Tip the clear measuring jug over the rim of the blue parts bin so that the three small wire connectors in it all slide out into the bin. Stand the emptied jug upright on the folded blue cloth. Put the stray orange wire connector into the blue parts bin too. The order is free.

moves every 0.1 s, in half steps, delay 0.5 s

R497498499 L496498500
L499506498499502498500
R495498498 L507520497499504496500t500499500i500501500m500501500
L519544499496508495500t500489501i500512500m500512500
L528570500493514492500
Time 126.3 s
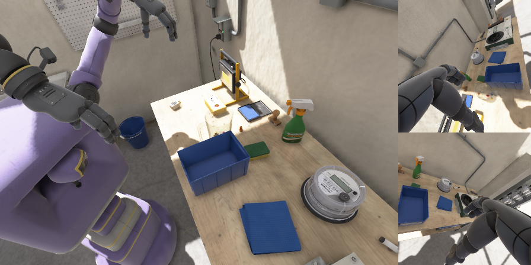C548 R435564319500600500592500462083t517489604i526592607m507592607e373541265 L458557413500600499408501538083t517511604i526408607m507408607e394559463

L536588499491518488500t500485501i500512500m500512500
L540598500491520486500t500487500i500511500m500511500
L542602499493522486500t500487500i500512500m500512500
L542600497493520488500t500488500i500512500m500512500
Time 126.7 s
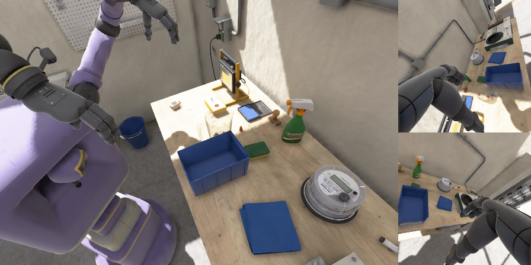C548 R435564319500600500592500462083t517489604i526592607m507592607e373541265 L460561413502600498408502540083t517510604i526409607m507409607e395561464

L542602497491520488500t500495500i500507500m500507500e535644480
L542604497491520486500t500497500i500505500m500505500
L542602499491520486500t500498500i500504500m500504500
L542602499491522488500t500497499i500504499m500502499
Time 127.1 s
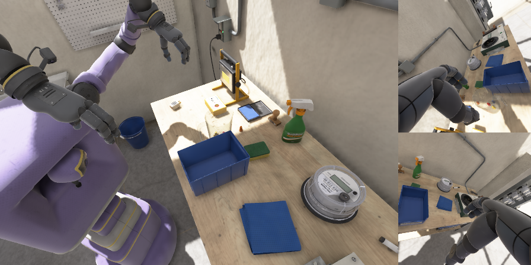C548 R435564319500600500592500462083t517489604i526592607m507592607e373541265 L471584414511599490417514554050t517492606i526426607m507426607e404591470

L540600500491520488500t501481496i500514496m500508498
L539592500491518488500t500492499i500507498m500504499
R497498499 L530574500494514489500t501481496i500514496m500507499
L518548497497510493500t499509502i500494502m500494502
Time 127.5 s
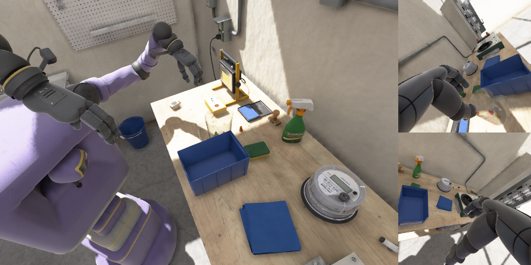C548 R435564319500600500592500462083t517489604i526592607m507592607e373541265 L480604413517597482426525563037t517486606i526434607m507434607e410614466

L508524499499506496500
Li500492502m500492502
hold
hold
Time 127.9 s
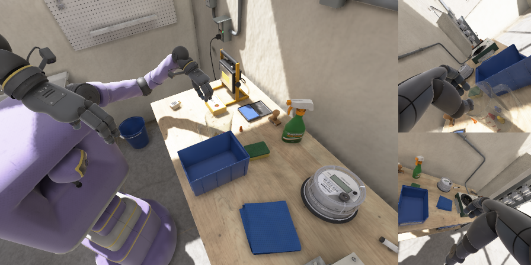C548 R435564319500600500592500462083t517489604i526592607m507592607e373541265 L489626413522594473439535571017t517474604i526442605m507442605e409633459

hold
hold
hold
L495494498
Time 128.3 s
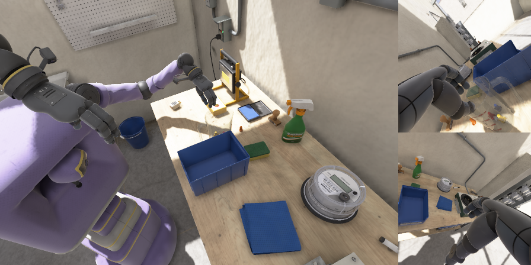C548 R435564319500600500592500462083t517489604i526592607m507592607e373541265 L492631413524593471442538572030t516482606i526436607m507436607e409637457

L495492498
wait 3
L496508500
L496522500t501495500i500506500m500506500
L497536499t501487498i500508498m500505499
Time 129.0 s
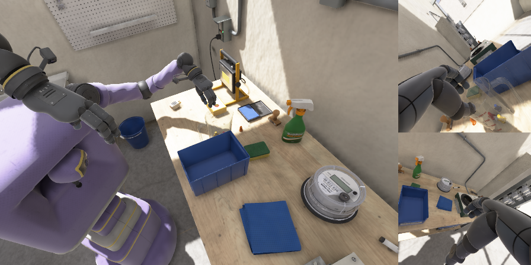C548 R435564319500600500592500462083t517489604i526592607m507592607e373541265 L491630413524593471442537572032t516483606i526436607m507436607e409637457

L498548501t500495500i500505500m500505500
L498552501t501484496i500510496m500505498
L497546499t500503500i500500501m500499500
L497532499t500504501m500499501
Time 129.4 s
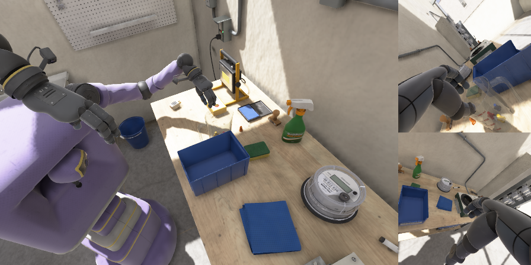C548 R435564319500600500592500462083t517489604i526592607m507592607e373541265 L491632413523593471442537572032t516483606i526436607m507436607e408637457

L497518499i500497501
L497506499
hold
hold
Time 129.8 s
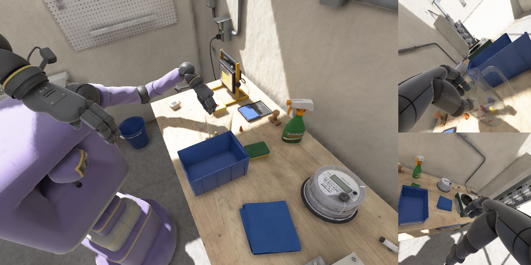C548 R435564319500600500592500462083t517489604i526592607m507592607e373541265 L491643414524593471442537572012t517471604i526444605m507444605e405642455

Lt500494500i500505500m500505500
hold
Lt500494500i500505500m500505500
Lt500495500i500505500m500505500
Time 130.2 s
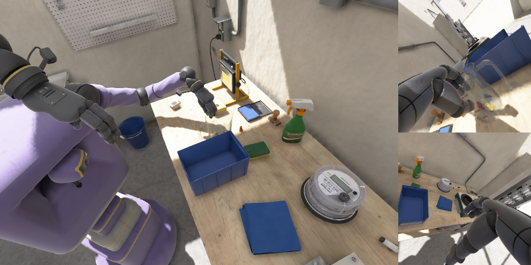C548 R435564319500600500592500462083t517489604i526592607m507592607e373541265 L492647414524593471442537572021t517478606i526442607m507442607e404645454

Lt500495500i500505500m500505500
Lt500495500i500505500m500505500
Lt500495500i500501500m500506500
Lm500506500
Lt502483493i500511494m500506497
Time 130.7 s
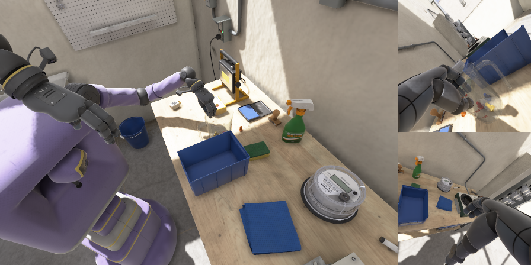C548 R435564319500600500592500462083t517489604i526592607m507592607e373541265 L491647413524593471442537572010t517472606i526447607m507447607e404645454

Lt504469482i500522486m500513493
Lt507459470i500529478m500517489
Lt507461472m500516491
Lt507461472m500517490
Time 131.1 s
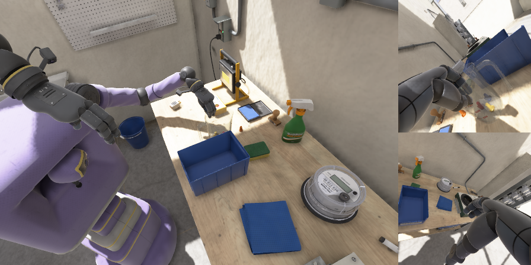C548 R435564319500600500592500462083t517489604i526592607m507592607e373541265 L492647413524593471442537572002t517468606i526451607m507451607e404645454

Lt507462473
hold
hold
L496484500
L496468500
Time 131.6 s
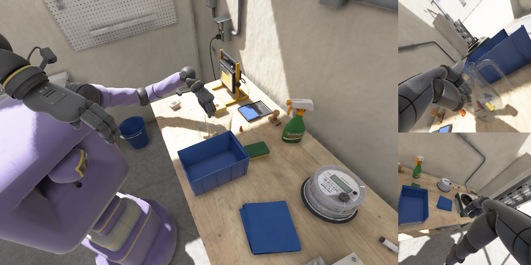C548 R435564319500600500592500462083t517489604i526592607m507592607e373541265 L491647414523593471442537572000t517465605i526452606m507452606e404645454

L496440495
L493418492
L488398485
L483390477
L479392467497500503500
L473404457495500510500
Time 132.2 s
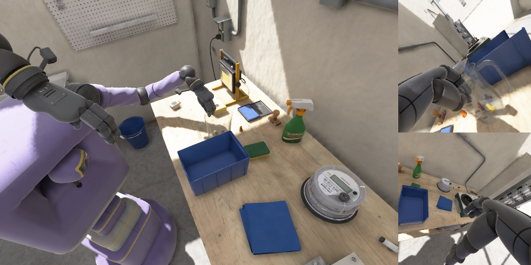C548 R435564319500600500592500462083t517489604i526592607m507592607e373541265 L491644414524593471442537572000t517465605i526452606m507452606e404644454

L464426439489502521500
L455448421483502534500
L448464408480500544500
L446474403479500546500
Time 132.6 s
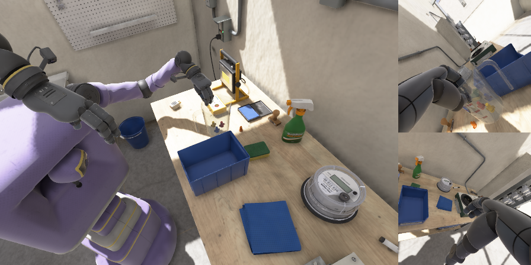C548 R435564319500600500592500462083t517489604i526592607m507592607e373541265 L490624410523593471442537572000t517465605i526452606m507452606e410634458

L445478399478502549500
L444480401480502548500
L445480405479500546500
L450482412479500542500
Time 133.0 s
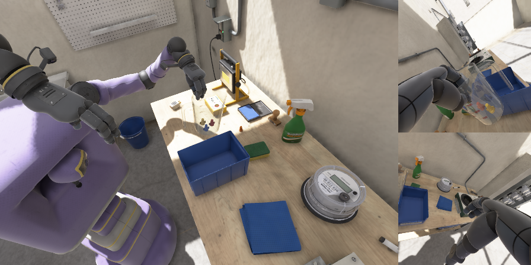C548 R435564319500600500592500462083t517489604i526592607m507592607e373541265 L481608394503593463435531570000t517465605i526452606m507452606e419621457

L462486433484500532500
L476490458491500521500
L486492480495500510500
hold
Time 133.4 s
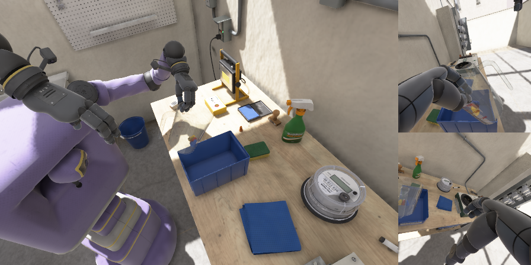C548 R435564319500600500592500462083t517489604i526592607m507592607e373541266 L470604375474583451428517567000t517465605i526452606m507452606e425622451

hold
hold
hold
L501502502496500508500
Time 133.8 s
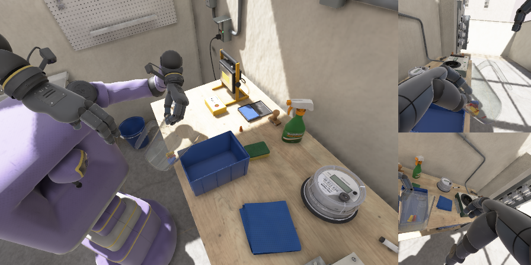C548 R435564319500600500592500462083t517489604i526592607m507592607e373541266 L461601360455568443425506566000t517465605i526452606m507452606e430625443

L508508504493500515500
L515516505490502525500
L521524509485504535500
L523530511484504542500
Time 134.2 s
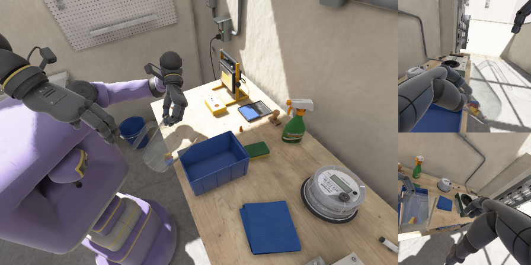C548 R435564319500600500592500462083t517489604i526592607m507592607e373541266 L461601359454567442425505566000t517465605i526452606m507452606e431625443

L525534510485506544500
L524536508486508542500
L522536509485508540500
L520528507486508537500
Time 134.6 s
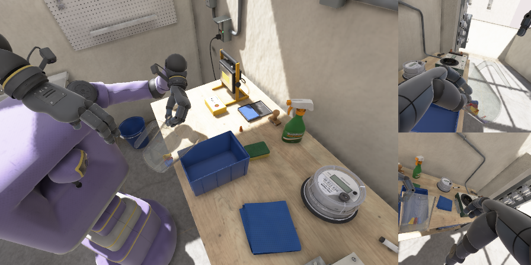C548 R435564319500600500592500462083t517489604i526592607m507592607e373541266 L463603360446559440425500567000t517465605i526452606m507452606e430628442

L519522506487508533500
L517514506487508528500
L515510507489508528500
L515506505488506526500
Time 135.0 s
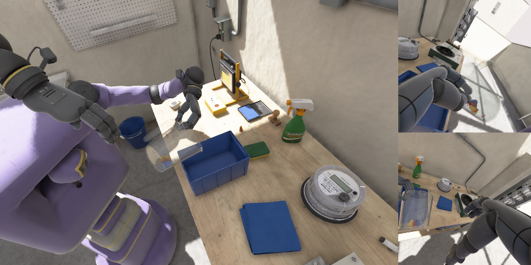C548 R435564319500600500592500462083t517489604i526592607m507592607e373541266 L469611363427528438432482571000t517465605i526452606m507452606e429635438

L515504505488506526500
L515502505488506526500
L515500505488506526500
L515498505488506524500
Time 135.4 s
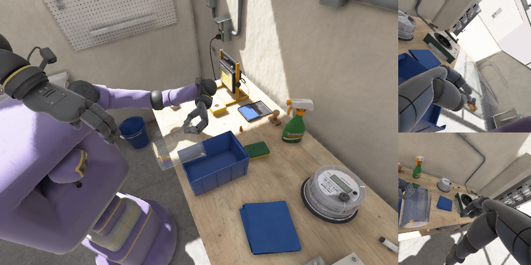C548 R435564319500600500592500462083t517489604i526592607m507592607e373541266 L474616365420505440441475577000t517465605i526452606m507452606e430638433

L515498505488506524500
L514498503487504522500
L512498504488504519500
L508498504493504515500
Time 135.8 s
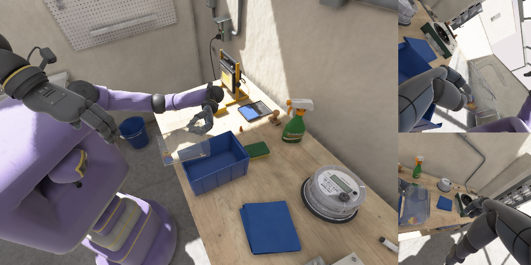C548 R435564319500600500592500462083t517489604i526592607m507592607e373541266 L478617367418484445450471582000t517465605i526453606m507453606e432639428

L503496501495502510500
hold
hold
hold
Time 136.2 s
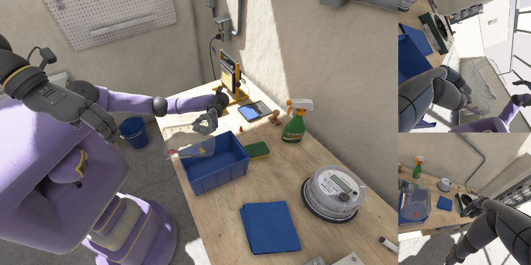C548 R435564319500600500592500462083t517489604i526592607m507592607e373541266 L482617368421464450459471586000t517465605i526453606m507453606e433640423

hold
hold
hold
hold
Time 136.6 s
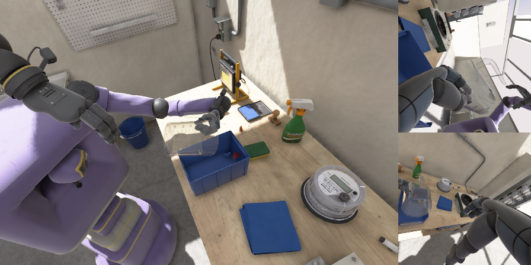C548 R435564319500600500592500462083t517489604i526592607m507592607e373541266 L484617369424455453463471588000t517465605i526453606m507453606e434640421

hold
hold
hold
L490494497502500493500
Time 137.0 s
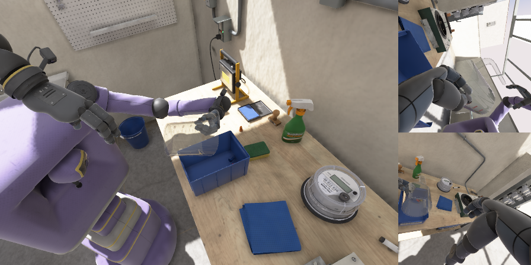C548 R435564319500600500592500462083t517489604i526592607m507592607e373541266 L484617369424456453463471588000t517465605i526453606m507453606e434640421

L483490494506500483500
L472484489513500467500
L463478486517500455500
L458472484520500450500
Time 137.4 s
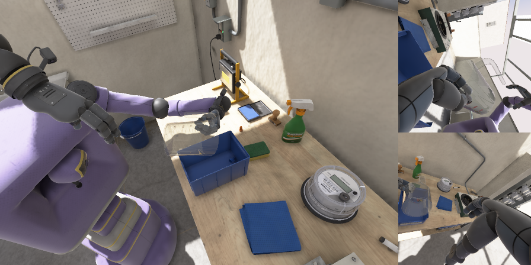C548 R435564319500600500592500462083t517489604i526592607m507592607e373541266 L484617369423456453463471588000t517465605i526453606m507453606e434640421

L457472482521500447500
L458468484522498445500
L460462485520494445500
L463456486518492446500
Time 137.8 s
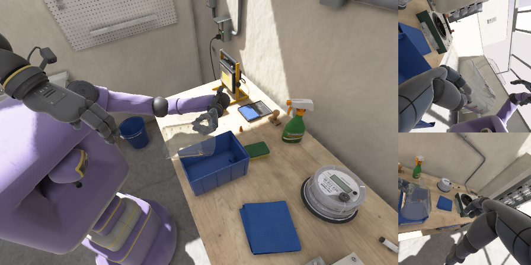C548 R435564319500600500592500462083t517489604i526592607m507592607e373541266 L481616368418469451459471587000t517465605i526453606m507453606e434639423

L465454485518492444500
L470456483518490446500
L481460477519488448500
L507476463520486452500
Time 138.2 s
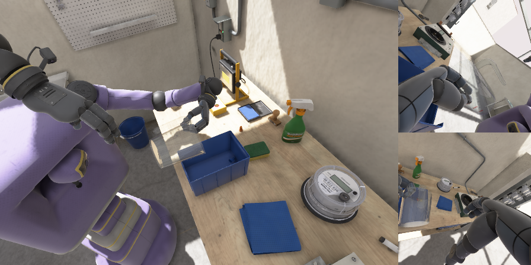C548 R435564319500600500592500462083t517489604i526592607m507592607e373541266 L472612364415512449448476582000t517465605i526453606m507453606e434634430

L537494445520482456500
L562508432520480463500
L578516424521476464500
L585522419521474464500
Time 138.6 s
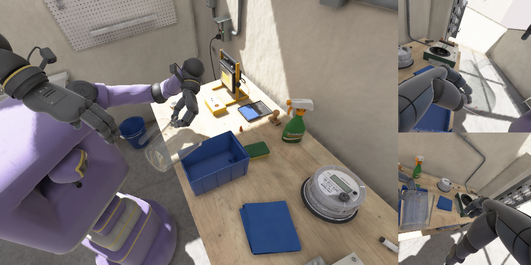C548 R435564319500600500592500462083t517489604i526592607m507592607e373541266 L465604361432553449435489575000t517465605i526453606m507453606e435627435

L584522417520476463500
L584522417522476462500
L584524417523474464500
L584526417521474464500
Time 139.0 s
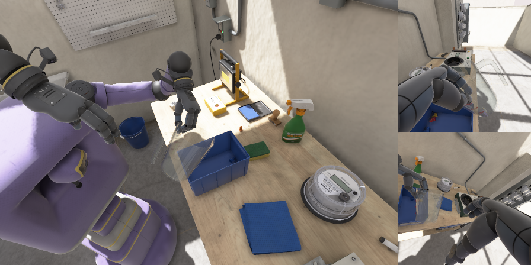C548 R435564319500600500592500462083t517489604i526592607m507592607e373541266 L474603350461579454424501565000t517465605i526453606m507453606e440620429

L581530420519476465500
L571544428518480470500
L560558439514484475500
L545572455508488482500
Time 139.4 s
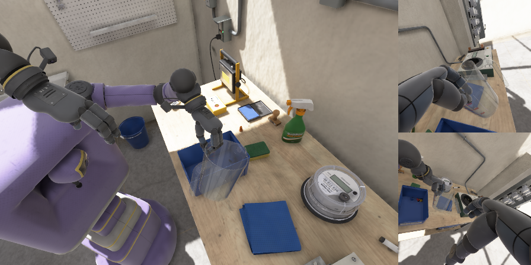C548 R435564319500600500592500462083t517489604i526592607m507592607e373541266 L494609333492593464415513552000t517465605i526453606m507453606e446616413

L531580469505492490500e487520460
L518574485502496495500
L508560493
L499544498
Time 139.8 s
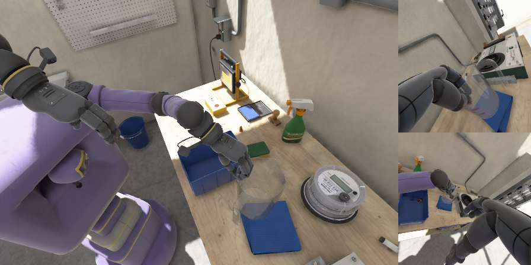C548 R435564319500600500592500462083t517489604i526592607m507592607e373541266 L513617316521596481413527540000t517465605i526453606m507453606e448612393

L496522500
L496508501499498498500
hold
hold
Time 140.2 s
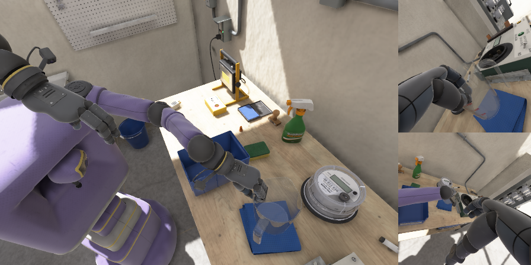C548 R435564319500600500592500462083t517489604i526592607m507592607e373541266 L521633309530594487413533536000t517465605i526453606m507453606e446616384

hold
L497498499
L497500499499500503500
L496502501500502506500
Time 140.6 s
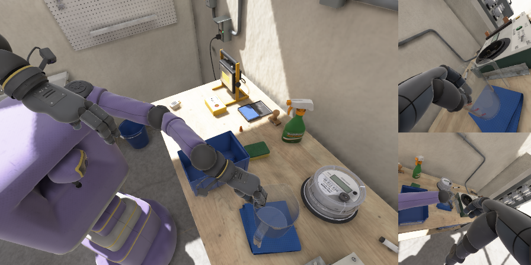C548 R435564319500600500592500462083t517489604i526592607m507592607e373541266 L522640309531594487413533536000t517465605i526453606m507453606e445619384

L498504501500500506500
L498504501500500504500
L496504501
L496506501
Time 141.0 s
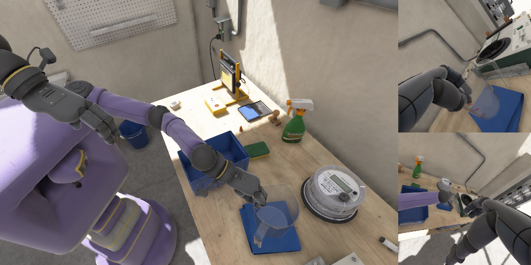C548 R435564319500600500592500462083t517489604i526592607m507592607e373541266 L522640308531594487413533536000t517465605i526453606m507453606e445619383

L498506501
L498506501
L496496500
hold
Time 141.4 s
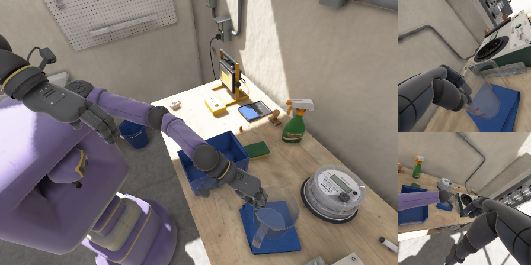C548 R435564319500600500592500462083t517489604i526592607m507592607e373541266 L522642308526596487411529536000t517465605i526453606m507453606e445619382

hold
hold
hold
Lt506462473i500528479m500516491
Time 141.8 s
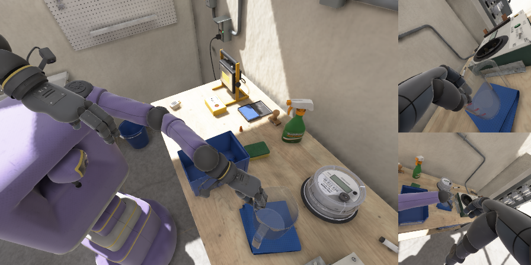C548 R435564319500600500592500462083t517489604i526592607m507592607e373541266 L522643308527596487412530536000t517465605i526453606m507453606e444619382

Lt502478490i500516491m500509496
Lt501500500i500500499m500500499
Lt500502500i500498500m500498500
L498498501t500504500i500496500m500496500
Lt500511500i500490500m500490500
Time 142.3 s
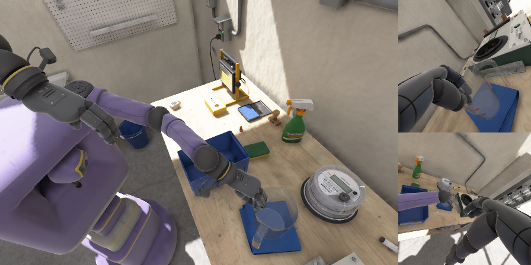C548 R435564319500600500592500462083t517489604i526592607m507592607e373541266 L522643308526596487411529536000t517465605i526453606m507453606e444619382

Lt500518499i500483500m500485500
Lt500515500i500489500m500489500
Lt500508500m500495500
Lt500501500
hold
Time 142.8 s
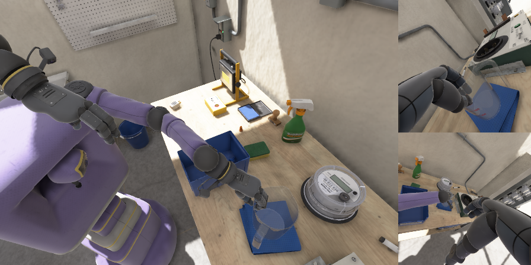C548 R435564319500600500592500462083t517489604i526592607m507592607e373541266 L522643308526596487411529536004t517469605i526449606m507449606e444619382

L496490501t500499500
L496476501
L496454501
L496432501
L497418503
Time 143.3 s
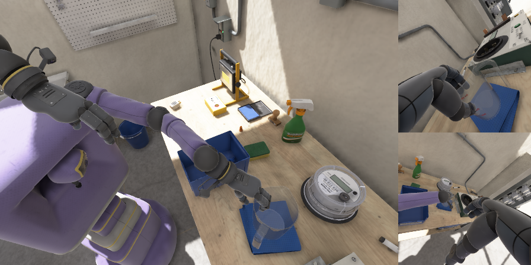C548 R435564319500600500592500462083t517489604i526592607m507592607e373541266 L522643308526596487411529536031t517483605i526437606m507437606e444619382

L496416508501500502500
L497432527501498504500t500505500i500495500m500495500
L500454556501496504500
L503480587502494506500
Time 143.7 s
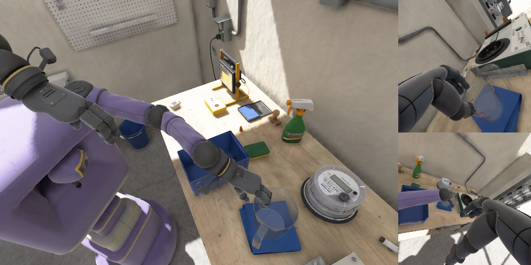C548 R435564319500600500592500462083t517489604i526592607m507592607e373541266 L522636309527596487412530536030t517483605i526437606m507437606e445617382

L505500609504494509500e507508581
L504510618504494509500
L503512621504492509500
L502512619504492509500
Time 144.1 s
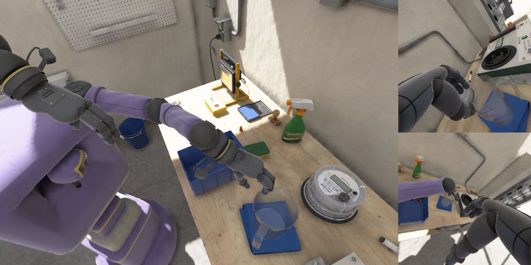C548 R435564319500600500592500462083t517489604i526592607m507592607e373541266 L522621313525596488411528535034t517484605i526435606m507435606e447609383

L503510621504494511500
L503512621504494511500
L502514619504492509500
L503512616504492509500e482494565
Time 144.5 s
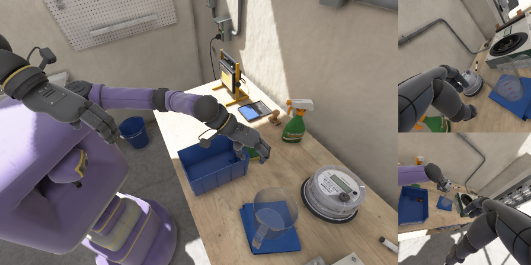C548 R435564319500600500592500462083t517489604i526592607m507592607e373541266 L523621337520598491408522531040t517487605i526432606m507432606e448611400

L502510619504494509500
L502510619504494509500
L503514616504494509500
L503524604504494509500
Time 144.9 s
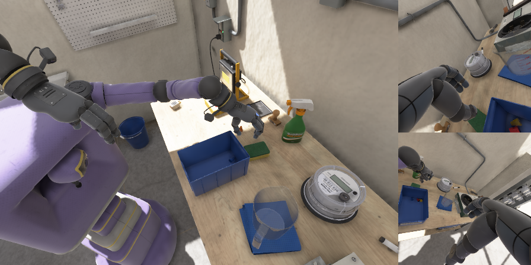C548 R435564319500600500592500462083t517489604i526592607m507592607e373541266 L524625364512599495405513527040t517488605i526432606m507432606e446614417

L501538583503494507500
L500554558502496506500
L499568537
L498576522
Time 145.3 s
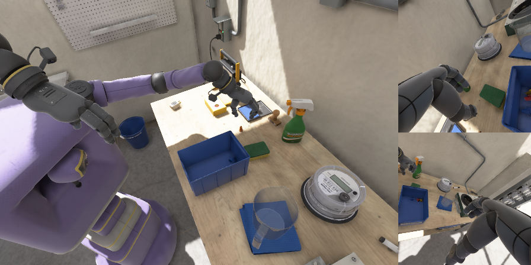C548 R435564319500600500592500462083t517489604i526592607m507592607e373541265 L525629394505600498402505522040t517488605i526432606m507432606e440613434

L497574516502498499500
L497562514
L497542510501500502500
L497522503
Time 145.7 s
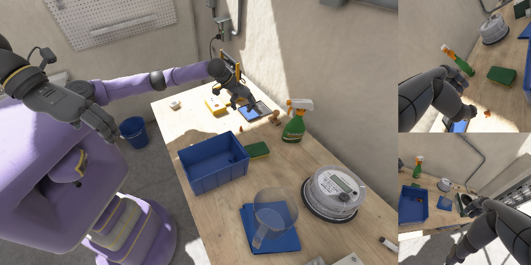C548 R435564319500600500592500462083t517489604i526592607m507592607e373541265 L526638407500600499402501519040t517488605i526432606m507432606e437614439

L496506500500500500500
hold
L497494499
hold
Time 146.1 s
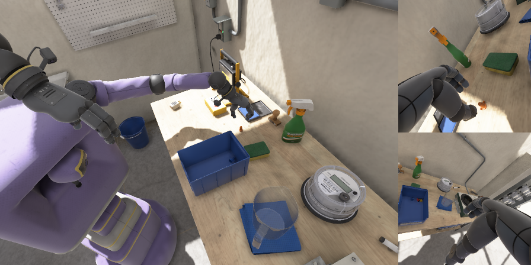C548 R435564319500600500592500462083t517489604i526592607m507592607e373541265 L526654412500600500402500518040t517488605i526432606m507432606e433620441

L497502499
L497516497
L497534497t500495500i500505500m500505500
L497550497e500514494
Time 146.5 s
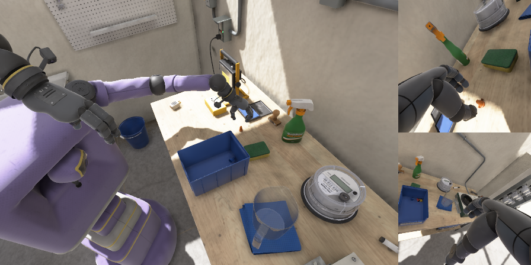C548 R435564319500600500592500462083t517489604i526592607m507592607e373541265 L526656412500600500402500518040t517488605i526432606m507432606e433621441

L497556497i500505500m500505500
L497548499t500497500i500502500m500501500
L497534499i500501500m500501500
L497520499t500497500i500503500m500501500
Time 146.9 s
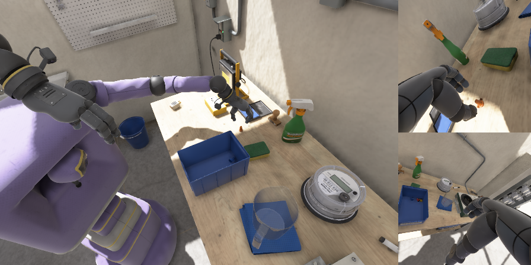C548 R435564319500600500592500462083t517489604i526592607m507592607e373541265 L526659412500600500402500518040t517487605i526432606m507432606e433622441

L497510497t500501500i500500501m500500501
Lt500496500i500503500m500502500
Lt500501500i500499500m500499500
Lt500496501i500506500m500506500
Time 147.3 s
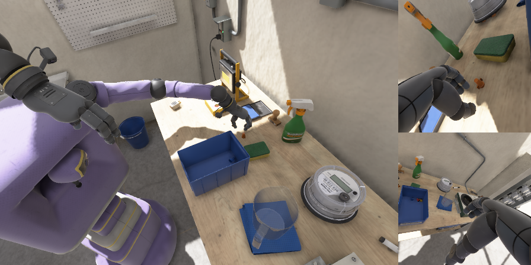C548 R435564319500600500592500462083t517489604i526592607m507592607e373541265 L526671412500600500402500518030t517483605i526437606m507437606e432625440

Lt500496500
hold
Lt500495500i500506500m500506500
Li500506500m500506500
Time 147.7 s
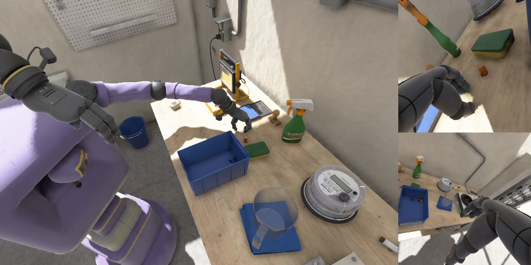C548 R435564319500600500592500462083t517489604i526592607m507592607e373541265 L526673411500600500402500518027t517481605i526438607m507438607e432627439

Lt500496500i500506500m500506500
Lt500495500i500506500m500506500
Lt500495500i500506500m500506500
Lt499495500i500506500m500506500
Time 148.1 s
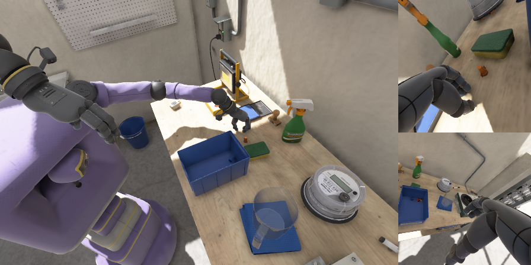C548 R435564319500600500592500462083t517489604i526592607m507592607e373541265 L526673411500600500402500518018t517477606i526444607m507444607e432627439

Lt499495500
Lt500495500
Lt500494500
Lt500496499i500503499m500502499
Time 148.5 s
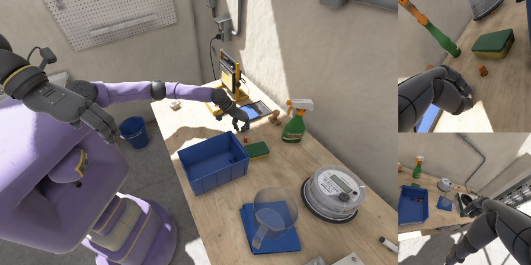C548 R435564319500600500592500462083t517489604i526592607m507592607e373541265 L526673411500600500402500518006t517473606i526451607m507451607e432627439

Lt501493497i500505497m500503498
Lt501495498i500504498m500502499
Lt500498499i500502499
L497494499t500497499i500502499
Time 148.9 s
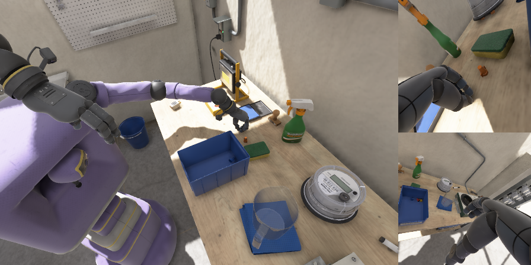C548 R435564319500600500592500462083t517489604i526592607m507592607e373541265 L526673411500600500402500518000t517467606i526456607m507456607e432627439

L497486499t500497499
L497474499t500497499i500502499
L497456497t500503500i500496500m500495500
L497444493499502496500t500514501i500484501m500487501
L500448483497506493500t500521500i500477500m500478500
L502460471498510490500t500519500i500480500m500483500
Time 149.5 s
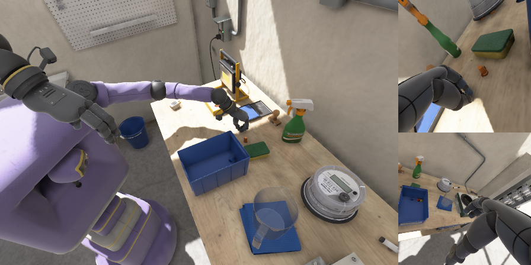C548 R435564319500600500592500462083t517489604i526592607m507592607e373541265 L526673411500600500402500518000t517465605i526456606m507456606e432627439

L506470459497514486500m500488499
L507476450494518483500
L505480451494518483500
L505482456496516484500m500499500
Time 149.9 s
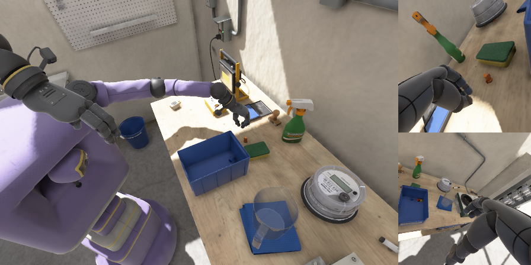C548 R435564319500600500592500462083t517489604i526592607m507592607e373541265 L526664410502600499402502519008t517472606i526449607m507449607e433624440

L503486467498512488500
L500490478497508493500
L498492490
hold
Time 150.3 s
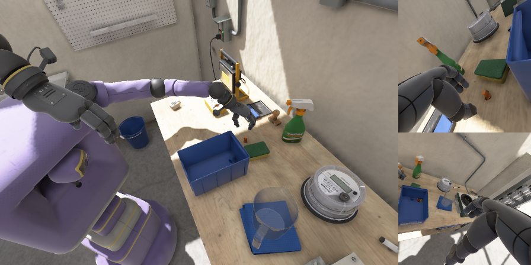C548 R435564319500600500592500462083t517489604i526592607m507592607e373541265 L528658401512599495405513530038t517487606i526433607m507433607e433624440

hold
hold
L496510500
L495526498t500495500i500505500m500505500
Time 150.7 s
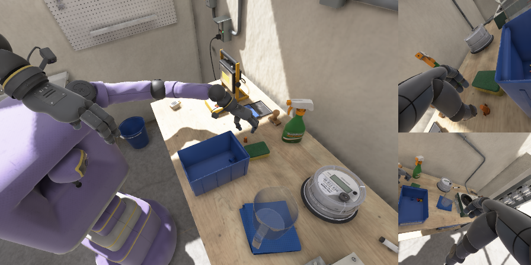C548 R435564319500600500592500462083t517489604i526592607m507592607e373541265 L530656395519598492409520537040t517487606i526432607m507432607e433625438

L492544496t500496500i500503500m500501500
L492556496t500495500i500504500m500504500
L493554498t500496500i500503500m500501500
L495542498t500498500i500502500m500502500
L496528500t500496499i500503499m500502499
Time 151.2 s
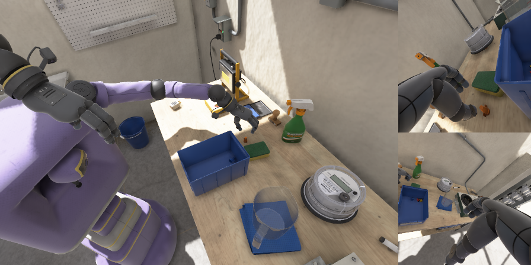C548 R435564319500600500592500462083t517489604i526592607m507592607e373541265 L530657395519598492409521537040t517488606i526432607m507432607e433626438

L496516500t500501500i500501500m500501500
Lt500501500
hold
Lt500497500i500505500m500505500
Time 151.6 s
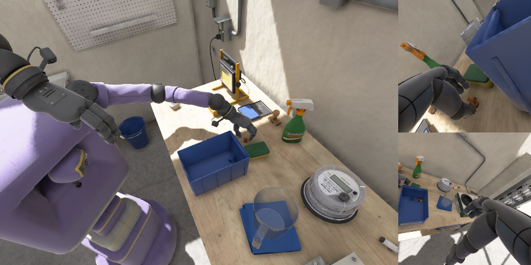C548 R435564319500600500592500462083t517489604i526592607m507592607e373541265 L529668394519598492409520537031t517483606i526436607m507436607e432630437

hold
Lt500496500i500505500m500505500
L497498499t500497500i500505500m500505500
Lt500497500i500505500m500505500
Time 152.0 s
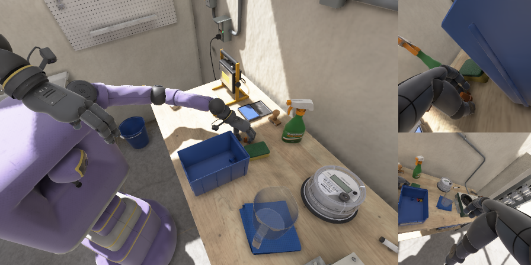C548 R435564319500600500592500462083t517489604i526592607m507592607e373541265 L529673395519598492409521537027t517481605i526438606m507438606e431632436

Lt500497500i500505500m500505500
Lt500497500i500505500m500505500
Lt500496500i500505500m500505500
Lt500496500i500505500m500505500
Lt500501500i500505500m500499500
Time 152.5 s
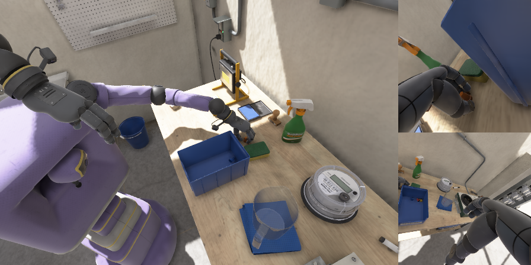C548 R435564319500600500592500462083t517489604i526592607m507592607e373541265 L529673395519598492409520537018t517477605i526444606m507444606e431632436

Li500506500m500499500
Lt500496499i500503499m500502499
Lt500490498i500506498m500503499
Lt501485496i500508496m500504498
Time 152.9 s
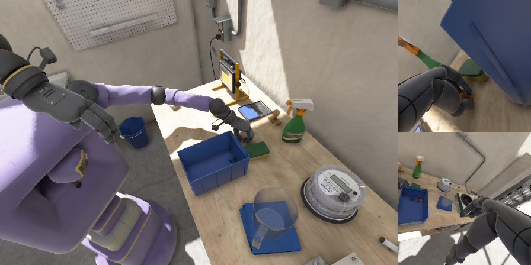C548 R435564319500600500592500462083t517489604i526592607m507592607e373541265 L529673395519598492409520537010t517475605i526449607m507449607e431632436

hold
Lt500487496i500509496m500505498
hold
Lt497488497
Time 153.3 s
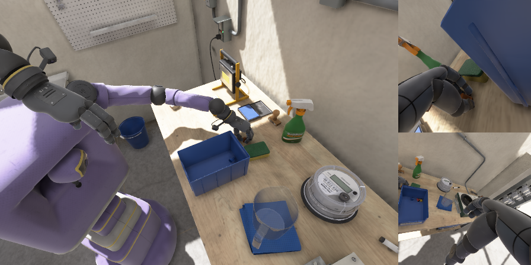C548 R435564319500600500592500462083t517489604i526592607m507592607e373541266 L529673394519598492409521537009t517476606i526451607m507451607e431632436

hold
L497494499
L497482499
L497464497
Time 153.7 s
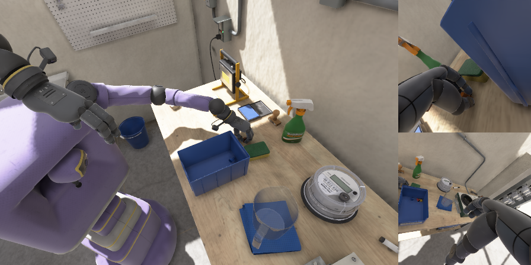C548 R435564319500600500592500462083t517489604i526592607m507592607e373541266 L529673395519598492409520537005t520472605i526452607m507452607e431632436

L494432496t496490497i500507497e507472512
L489404493t495494498i500505498m500503499
L486386490503500501500t495495498i500504498m500502499
L479380484504502505500
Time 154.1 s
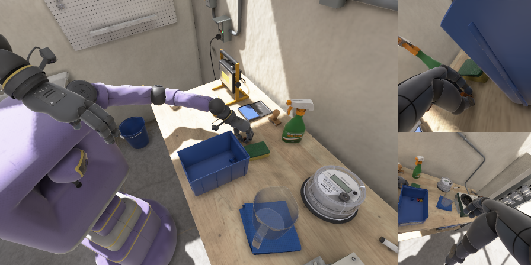C548 R435564319500600500592500462083t517489604i526592607m507592607e373541265 L529673395519598492409520537005t520472606i526452607m507452607e432631437

L470390473505504509500
L457408460508506516500
L440442442514512527500
L425470426520516535500
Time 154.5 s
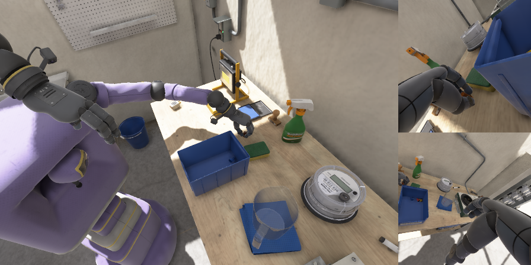C548 R435564319500600500592500462083t517489604i526592607m507592607e373541265 L528660394519598492409521537005t519473606i526452607m507452607e432627439

L415488415524518542500t499492498
L409496412527520543500t499491498i500505498
L417502420524518542500t499490497i500506497m500503499
L428508433520516537500t499489497i500507497e522486432
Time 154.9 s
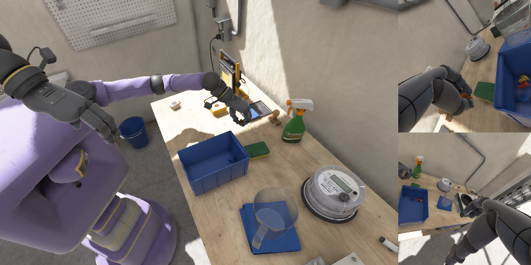C548 R435564319500600500592500462083t517489604i526592607m507592607e373541265 L522637388511599496409512540007t517474606i526452607m507452607e436618438

L448514453514510525500t499488497
L471514474507506512500m500504499
L488510490504502505500
Lt499488496i500508496m500504498
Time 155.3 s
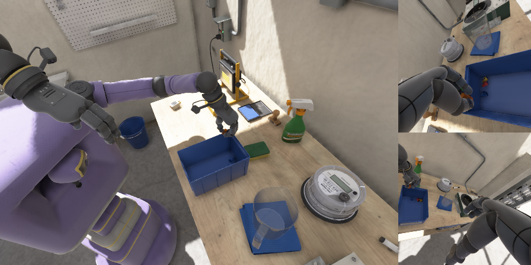C548 R435564319500600500592500462083t517489604i526592607m507592607e373541266 L503634371482598513417478551007t517474606i526452607m507452607e443614425

hold
hold
L497512499
L497530497t498488496
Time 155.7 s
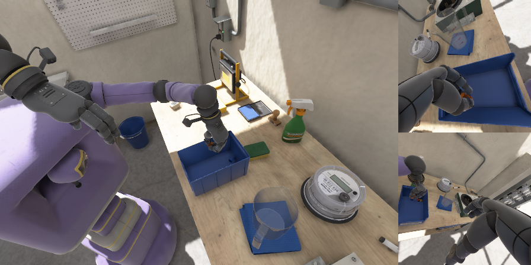C548 R435564319500600500592500462083t517489604i526592607m507592607e373541266 L492637360465590526428457555006t517473606i526452607m507452607e446613416

L499558496t498487496
L498580494
L499592496
L497588497
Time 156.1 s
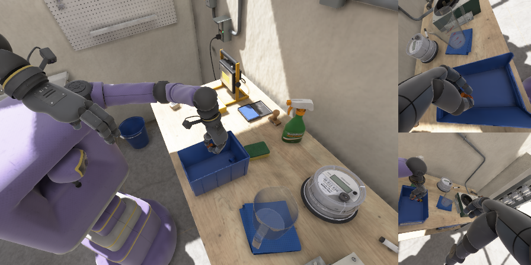C548 R435564319500600500592500462083t517489604i526592607m507592607e373541266 L492638360465590526428456554006t518473606i526452606m507452606e446614415

L497574497
L497558499
L497538499
L496520500t498490497i500506497m500503499
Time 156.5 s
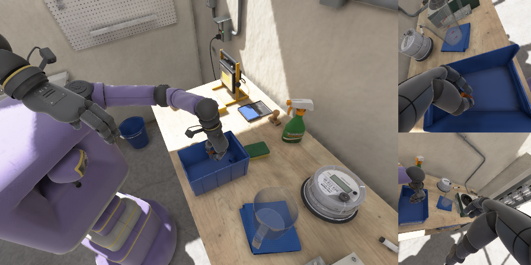C548 R435564319500600500592500462083t517489604i526592607m507592607e373541266 L492653359465590527428456554006t518473606i526452606m507452606e444621416

L496506500t499497499i500502499m500501500
Lt500501500i500499500m500499500
L497496499t500503500i500497500m500497500
Lt500505500i500495500m500495500
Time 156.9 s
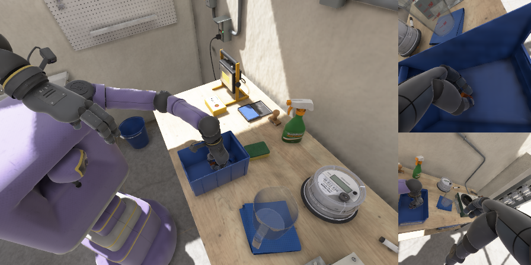C548 R435564319500600500592500462083t517489604i526592607m507592607e373541266 L492667359465590527428456554006t518473606i526452606m507452606e442626416

Lt499507500i500491500m500489500
Lt499504500m500491500
Lt499501500m500495500
hold
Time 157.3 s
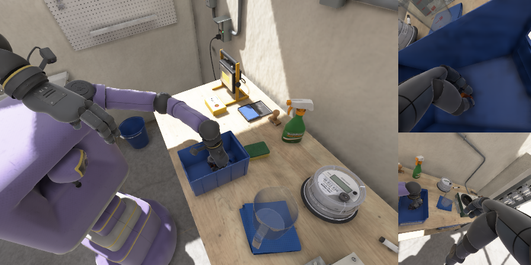C548 R435564319500600500592500462083t517489604i526592607m507592607e373541266 L492670359465590527428456554008t518474606i526451607m507451607e442628416

hold
Lt500499500
hold
hold
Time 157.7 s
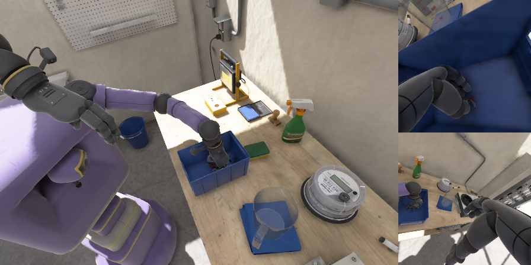C548 R435564319500600500592500462083t517489604i526592607m507592607e373541266 L492670359465590527428456554023t517480606i526442607m507442607e442628416

L497482499
L497462499
L498432501
L498406501e516458498
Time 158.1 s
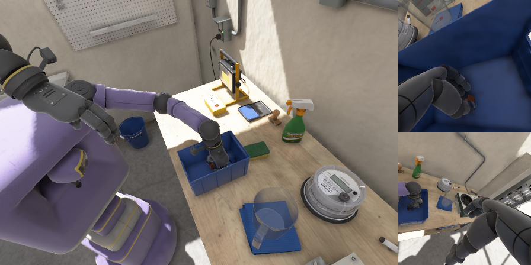C548 R435564319500600500592500462083t517489604i526592607m507592607e373541266 L492670359465590527428456554023t517479606i526441607m507441607e442628416

L498390501e518448496
L494384500
L488386507
L478392517t500505500i500494500m500494500e509446507
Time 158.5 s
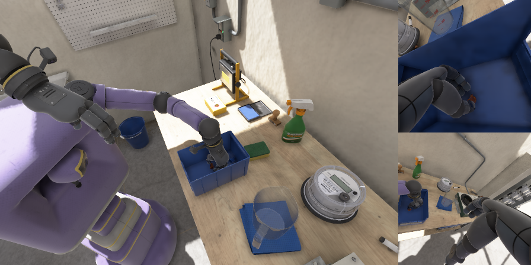C548 R435564319500600500592500462083t517489604i526592607m507592607e373541266 L492667359465590527428456554022t517479606i526441607m507441607e442626416

L466398530t500517500i500482500m500482500e502436533
L452406542t500528500i500471500m500472500e493430554
L444412551t500528498i500473500m500473500e483426564
L441414554i500482499m500482499e475424565
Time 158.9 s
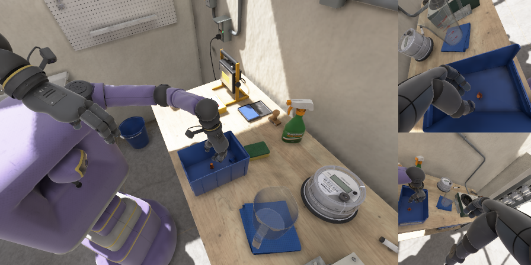C548 R435564319500600500592500462083t517489604i526592607m507592607e373541266 L492644359465590526428456554022t517479606i526441607m507441607e446616415

L442420552e469430561
L446426544e471440549
L461446532e475456531
L475464520
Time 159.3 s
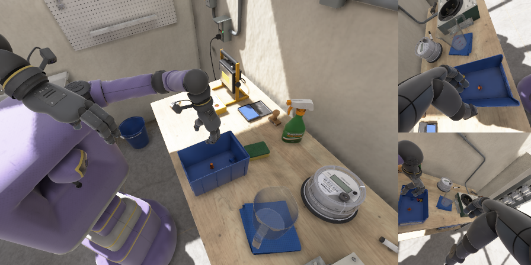C548 R435564319500600500592500462083t517489604i526592607m507592607e373541266 L485623366465590526428456554051t517492607i526426607m507426607e446603423

L486482509
hold
hold
hold
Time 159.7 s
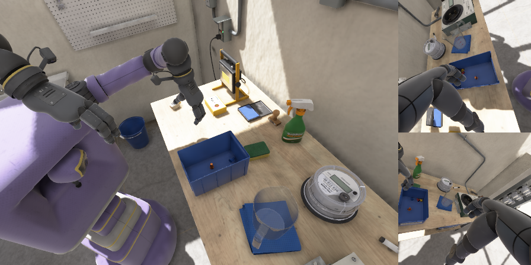C548 R435564319500600500592500462083t517489604i526592607m507592607e373541266 L473605377465590526428456554083t517511604i526408606m507408606e439588437

hold
hold
L497498497
hold
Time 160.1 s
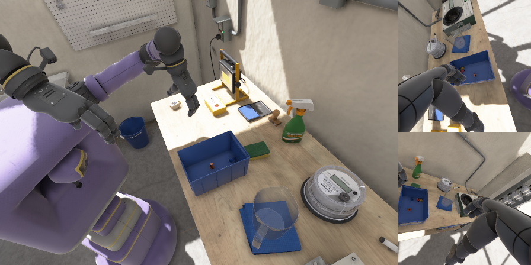C548 R435564319500600500592500462083t517489604i526592607m507592607e373541266 L470601380465590526428456554083t517511604i526408606m507408606e437585439

hold
hold
hold
hold
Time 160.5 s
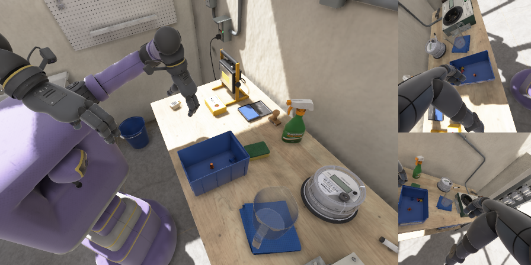C548 R435564319500600500592500462083t517489604i526592607m507592607e373541266 L470601380465590526428456554083t517511604i526408606m507408606e437585439

hold
hold
hold
hold
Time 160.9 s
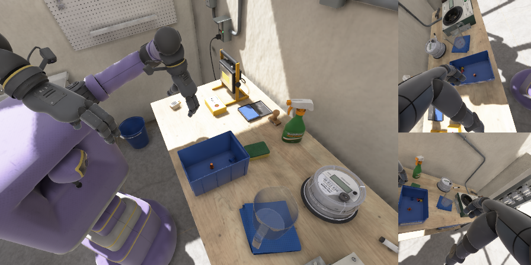C548 R435564319500600500592500462083t517489604i526592607m507592607e373541266 L470601380465590526429456554083t517511604i526408606m507408606e437585439

done
